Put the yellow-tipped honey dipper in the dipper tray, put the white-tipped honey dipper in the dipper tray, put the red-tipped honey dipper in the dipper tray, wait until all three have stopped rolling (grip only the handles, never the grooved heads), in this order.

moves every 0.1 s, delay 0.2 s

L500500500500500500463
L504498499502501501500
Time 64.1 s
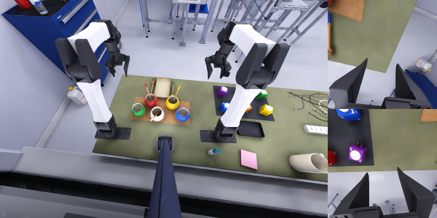C562 R578627372500600497400500506075 L430628380501600498400501504075

L512494496504502502500
L524487491507505503500
L537480486511508504500
L547476483515510505500
L550476480516511504500
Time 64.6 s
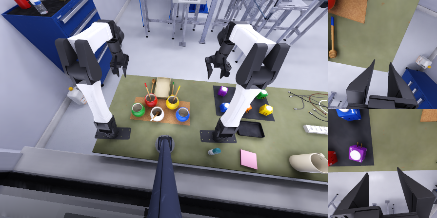C562 R578627372500600497400500506075 L436626378498600503400498509038

L551479479517511503500
L551483478517510501500
L552487478517510499500
L554490478517510498500
L555493478517510496500
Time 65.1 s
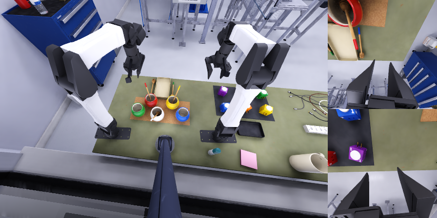C562 R578627372500600497400500506075 L463617368498595531404490527038

L556496477517510494500
L557500477516510492500
L557504477515510491500
L555508478514509490500
L552513478512509490500
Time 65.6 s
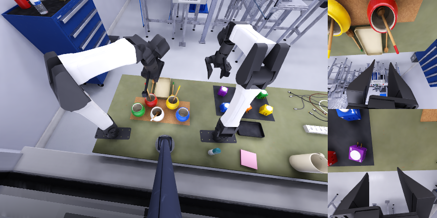C562 R578627372500600497400500506075 L486616358512585551408490539038

L547514480510508490500
L542514483508507491500
L534513486506505492500
L527515489504504494500
L519515491503503496500
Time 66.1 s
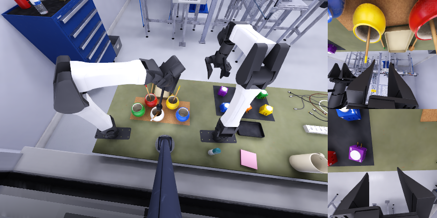C562 R578627372500600497400500506075 L509621349533572561413497550038

L513512493502502498500
L508509495501501499500
hold
hold
hold
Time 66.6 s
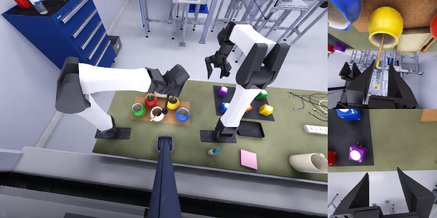C562 R578627372500600497400500506075 L516624346540567562416501554038

L504512503500501501500
L507518507500502500500
L510523508
L508521509499502500500
L506518509500502500500
L504514507
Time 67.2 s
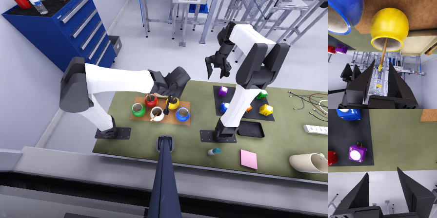C562 R578627372500600497400500506075 L519628348542567561417501555038

hold
hold
L499507501
hold
L499507501499501502462
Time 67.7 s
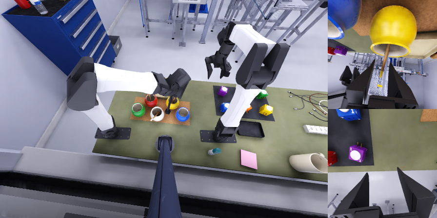C562 R578627372500600497400500506075 L521631350543566561417502556038

hold
hold
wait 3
L500499504
L502492506498500502500
L504484509497499502500
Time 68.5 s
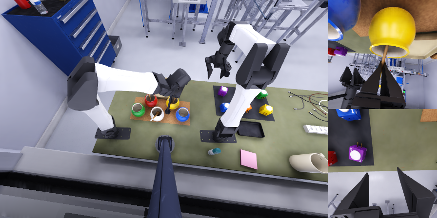C562 R578627372500600497400500506075 L521631350543566561418502557006

L505478511496498501500
L504476511495497502500
L503475510493496504500
L502476509490495505500
L500476510488493506500
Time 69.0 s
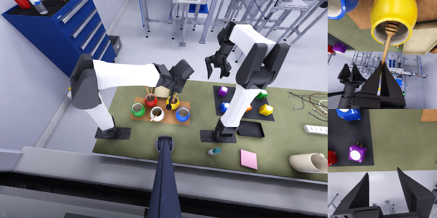C562 R578627372500600497400500506075 L522624353540570559417502555006

L497480511487492506500
L494485513486492506500
L488496519484491506500
L484506525483490506500
L481518529483489506500
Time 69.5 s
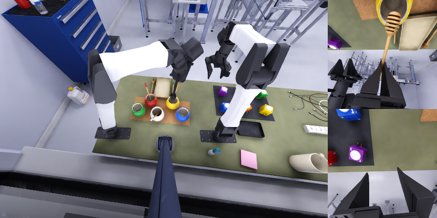C562 R578627372500600497400500506075 L522614358528583549412503547006

L479526530482488506500
L478533529482488505500
L478537527483488505500
L480536523485489504500
L483534520486490503500
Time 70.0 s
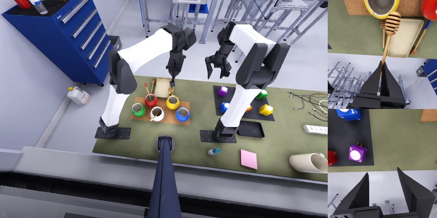C562 R578627372500600497400500506075 L514621370514595529405505531006

L486529516489492502500
L489524512491493501500
L492518508494495501500
L494514505495496501500
hold
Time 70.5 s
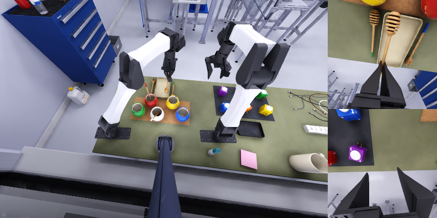C562 R578627372500600497400500506075 L507634379507599512402505518006

L498506501
hold
hold
L499512501497499500500
L499520501496500501500
L498529501494500501500
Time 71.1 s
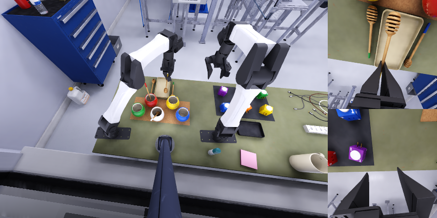C562 R578627372500600497400500506075 L506637380506599509401505516006

L498533500493500502500
L497532501493500502500
L498527501495500501500
L500519504497500500500
L501514504498500499500
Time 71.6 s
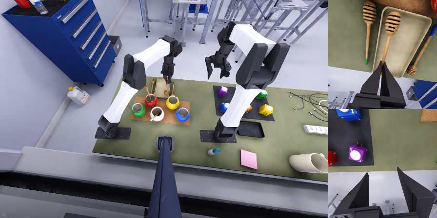C562 R578627372500600497400500506075 L505647380505600503401504515006

L500512503
hold
hold
L500505502499501500513
hold
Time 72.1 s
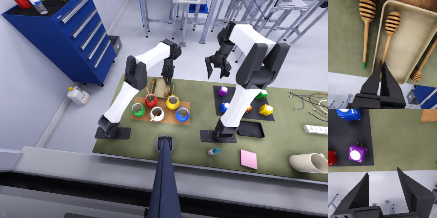C562 R578627372500600497400500506075 L506651381505600500401505515006

hold
hold
hold
hold
L500495501500500499500
L500485501500500498500
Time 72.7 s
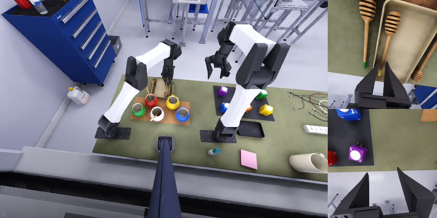C562 R578627372500600497400500506075 L506651382505600500401505515019

L498472496500500496500
L495463487498500494500
L490460471494501494500
L487461457489501493500
L486468449487501493500
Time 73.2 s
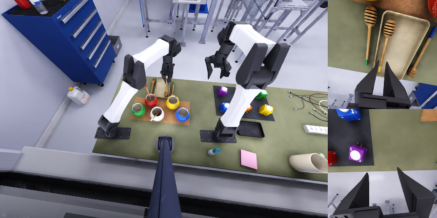C562 R578627372500600497400500506075 L505643378509600498401509514019

L486476446486501493500
L484483444486501493500
L483485443486500493500
L483485442486499492500
L484484441486498492500
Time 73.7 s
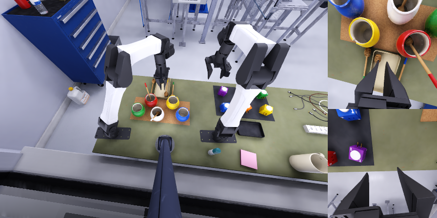C562 R578627372500600497400500506075 L497632351518595472403521511019

L484484440486498492500
L484485441486498493500
L485487447488498494500
L488490455490498495500
L490491464492499495500
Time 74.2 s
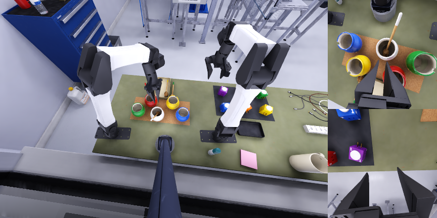C562 R578627372500600497400500506075 L489626328527585454405531502019

L492493471493499496500
L495495479495499497500
L496496485497499498500
L499497491
hold
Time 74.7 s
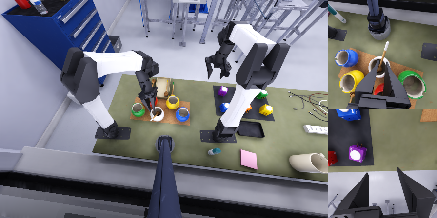C562 R578627372500600497400500506075 L484623314532577445407536496019

hold
hold
L503505492499500498519
L505513487499501498500
L506517484498501498500
L506515485
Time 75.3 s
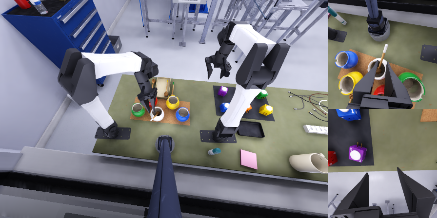C562 R578627372500600497400500506075 L485624313532577445407536496035

L504512488
L503508490499501499500
L502504493
L502501495499500499500
L501500497
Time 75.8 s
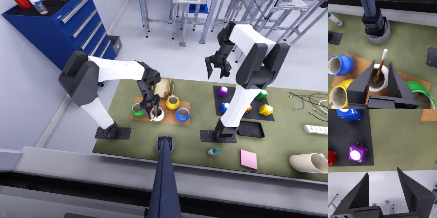C562 R578627372500600497400500506075 L486631307532576443407537497038

hold
L500499498499500499462
hold
hold
hold
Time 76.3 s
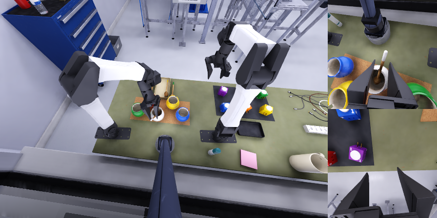C562 R578627372500600497400500506075 L487631307532575443407538497026

hold
hold
L500492496500500500500
L499485494502500500500
L498478491504501500500
L499474491506502500500
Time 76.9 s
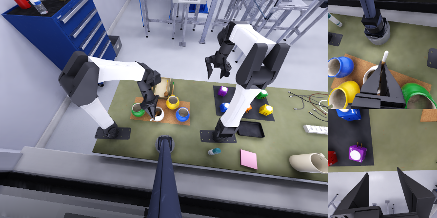C562 R578627372500600497400500506075 L486630306532575443407537497006

L499471491509502501500
L499470492512502502500
L499469493516503504500
L500471497518503505500
L504484514519503504500
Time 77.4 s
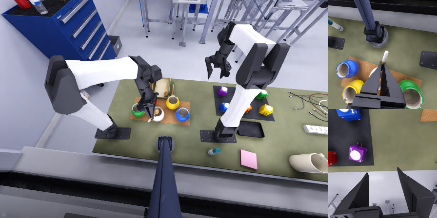C562 R578627372500600497400500506075 L485618302527584453406534506006

L508499533518502503500
L510512547516501504500
L511520555515501504500
L511524561515500504500
L511523562515500504500
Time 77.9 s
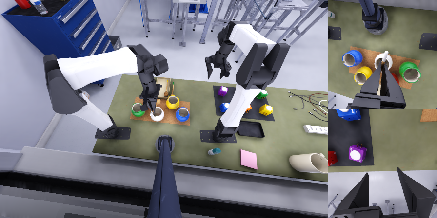C562 R578627372500600497400500506075 L488617313521594475405526516006

L511522562514500504500
L511521563514500504500
L511522563514500504500
L511522561514500504500
L510520556512500503500
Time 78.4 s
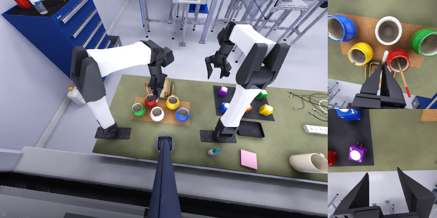C562 R578627372500600497400500506075 L493628341515599497403515521006

L508517550510500503500
L506514541509500503500
L505512532507499502500
L503509523505499502500
L502506518503500501500
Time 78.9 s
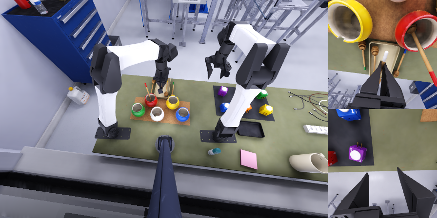C562 R578627372500600497400500506075 L497636362510599513403506522006

L502504512
L501503509
hold
hold
L500505504503500500500
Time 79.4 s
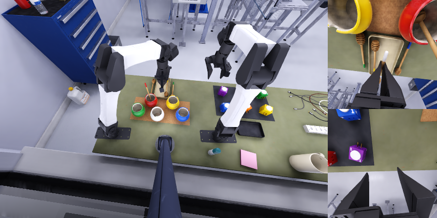C562 R578627372500600497400500506075 L498637366509598516403505522006

L500510503504500500500
L499519502505499500500
L498522502506499499500
L500519502507499498500
L502513502506499498500
L503507502505499498500
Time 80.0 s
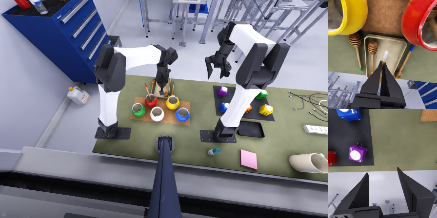C562 R578627372500600497400500506075 L498645367508598520402504522006

L503504501504500499500
L502500500503500499500
hold
hold
L501497499502500499513
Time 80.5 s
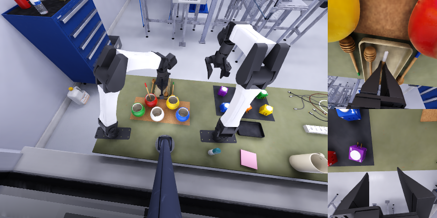C562 R578627372499600497400500506075 L498650368509596525402504522006

hold
hold
hold
hold
hold
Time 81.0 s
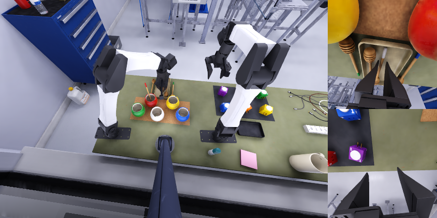C562 R578627372500600497400500506075 L498651368509596525402504522019

hold
L501487500502499499500
L501476499
L499460497504498500500
L497446495507496500500
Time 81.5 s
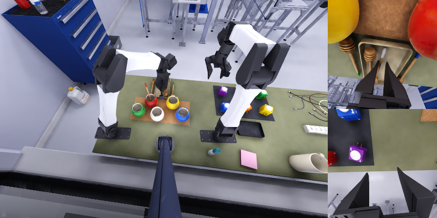C562 R578627372500600497400500506075 L498650368509596525402504521019

L490440490510493500500
L483442486513490499500
L480450485516488498500
L478461485517488497500
L477473483516488497500
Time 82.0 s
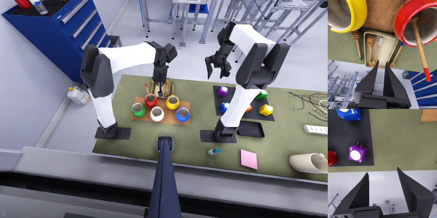C562 R578627372500600497400500506075 L494630364506594535401501514019

L476482483516487496500
L476490483517487495500
L478496485517488494500
L481502487515490493500
L484506489513491493500
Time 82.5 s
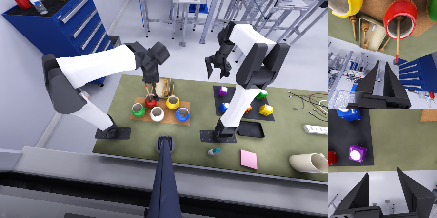C562 R578627372500600497400500506075 L483618357501581559400505494019

L487509491510493494500
L490509493508494496500
L493507496506496497500
L495504497505497497500
L498502498
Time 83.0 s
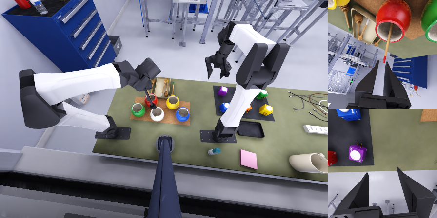C562 R578627372500600497400500506075 L476621352499569573403516483019

hold
hold
hold
L499505503500500500519
L499511506499500501500
L499517510499500502500
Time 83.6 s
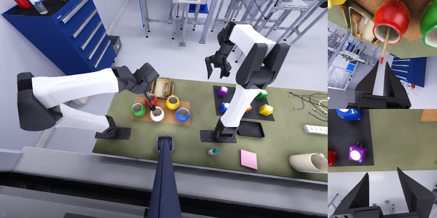C562 R578627372500600497400500506075 L475622351498567574403518482019

L499520513
L498521513499500502500
L498518511
L499514508
L499511505499500501500
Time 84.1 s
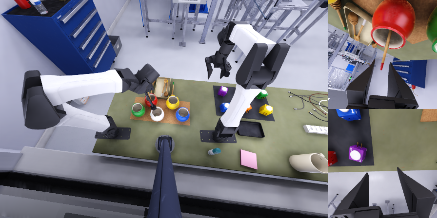C562 R578627372499600497400500506075 L475628356498567574403517481038

hold
hold
hold
L498505500498500501462
hold
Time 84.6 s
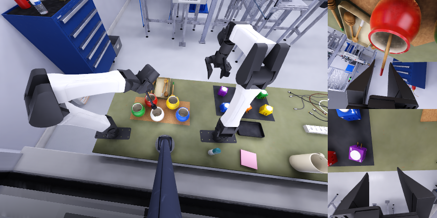C562 R578627372500600497400500506075 L475630358497567574403517481038

hold
hold
hold
hold
L498498502
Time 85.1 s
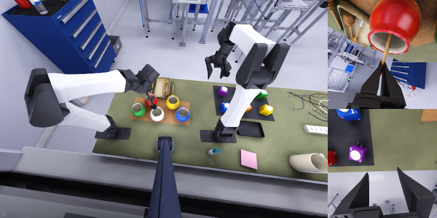C562 R578627372500600497400500506075 L475631358497567574403517481006

L498491504
L497486507498501501500
L498482509497502502500
L500479511494503503500
L502475511492504504500
L504474511489505504500
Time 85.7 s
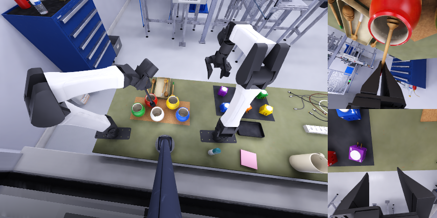C562 R578627372499600497400500506075 L474625361496570571403513482006

L506474510487507505500
L508476512484508506500
L510480514483508506500
L514492520482508505500
L517504524481509504500
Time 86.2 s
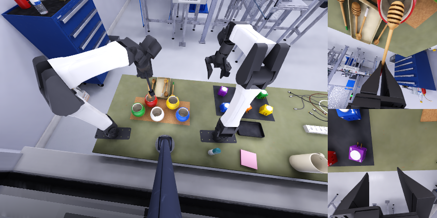C562 R578627372499600497400500506075 L477615365497582558401504490006

L520517528480509503500
L521526529480508502500
L520534528481508500500
L518540526481508499500
L515540523483507498500
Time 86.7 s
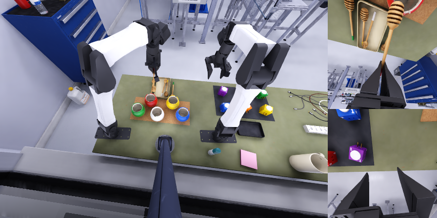C562 R578627372499600497400500506075 L486619377499595532400498503006

L512537519485505499500
L508530513489504499500
L505524509491503499500
L502517505
L501512504496501499500
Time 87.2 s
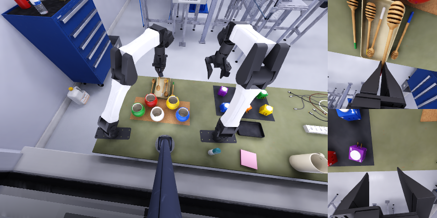C562 R578627372499600497400500506075 L493635386504599511401503512006

L499508502
hold
hold
hold
L498512499497501501500
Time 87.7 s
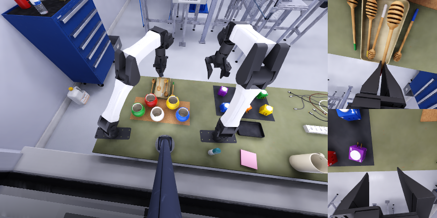C562 R578627372499600497400500506075 L494638388506600508401505513006

L497520498496502501500
L496528496495503501500
L496533495494503501500
L497530495494503501500
L498524498495503501500
L498519499
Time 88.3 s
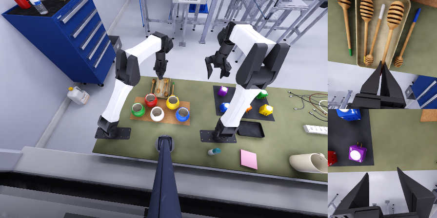C562 R578627372499600497400500506075 L494645386505600504401504516006

L499517500
L499513500
hold
hold
hold
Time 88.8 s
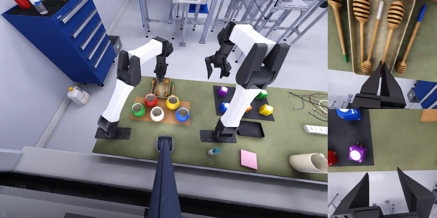C562 R578627372499600497400500506075 L494650386504600501402504518006

L498508499497501500513
hold
hold
L499504501499500500500
hold
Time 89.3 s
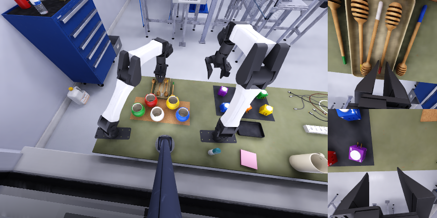C562 R578627372499600497400500506075 L493652386504600499402504518019

hold
hold
L499496501
L499487501500499500500
L497476500
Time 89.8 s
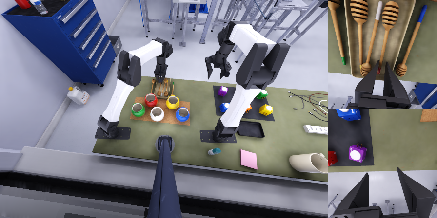C562 R578627372499600497400500506075 L494652386504600499402504518019

L491469499500498499500
L480460500502496498500
L468455502504495497500
L458453504506494496500
L451458503507494496500
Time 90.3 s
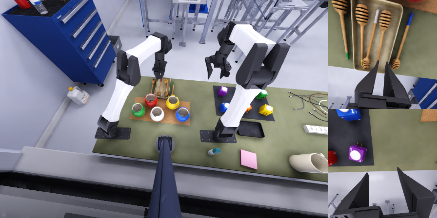C562 R578627372500600497400500506075 L490643385504600499401504516019

L449464502507493496500
L450470500506493497500
L455474499505494498500
L461478498504495498500
L469481497503496498500
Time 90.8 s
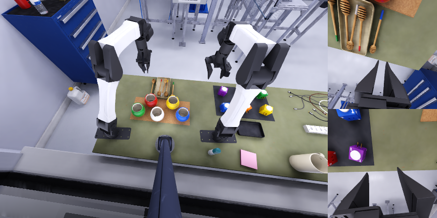C562 R578627372499600497400500506075 L469626387507599509400507505019

L475484496502497499500
L482487497502498499500
L487490497
hold
hold
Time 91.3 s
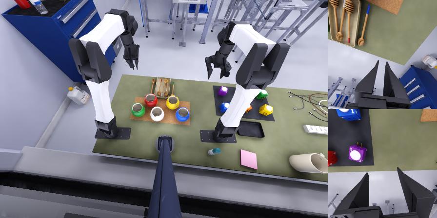C562 R578627372499600497400500506075 L455619387508599512400508499019

hold
L498496496500500500540
L498496496500500500540
L497496497500500499540
L498496497501500499529
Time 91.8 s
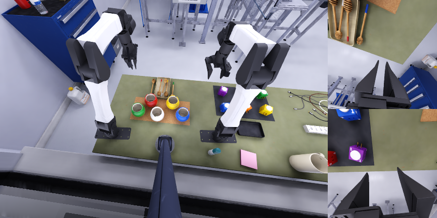C562 R578627372499600497400500506075 L454619387508599513400508499023

hold
hold
hold
hold
hold
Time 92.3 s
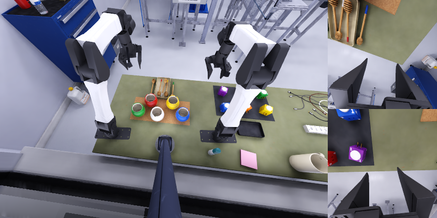C562 R578627372499600497400500506075 L453619386508599513400508498075

hold
hold
hold
hold
hold
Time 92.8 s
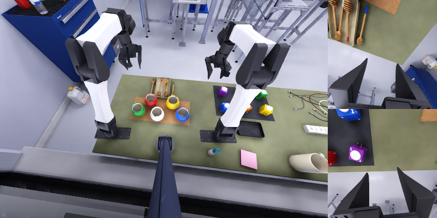C562 R578627372499600497400500506075 L453619386508599513400508498075

hold
hold
hold
hold
hold
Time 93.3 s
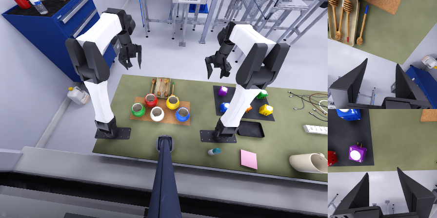C562 R578627372499600497400500506075 L453619386508599513400508498075

hold
hold
hold
hold
hold
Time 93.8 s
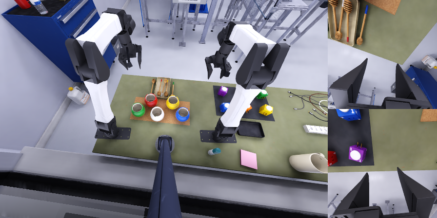C562 R578627372499600497400500506075 L453619386508599513400508498075

hold
hold
hold
hold
hold
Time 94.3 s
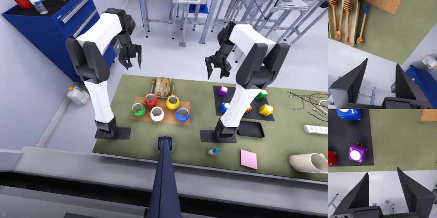C562 R578627372499600497400500506075 L453619386508599513400508498075

hold
hold
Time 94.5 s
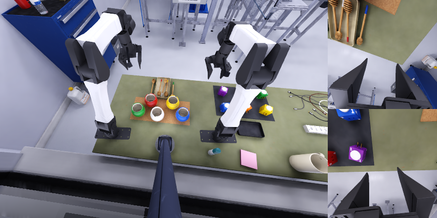C562 R578627372499600497400500506075 L453619386508599513400508498075

hold
hold
hold
hold
hold
hold
hold
hold
hold
hold
hold
hold
hold
hold
hold
hold
hold
hold
hold
hold
hold
hold
hold
hold
hold
hold
hold
hold
L499496499
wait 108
done
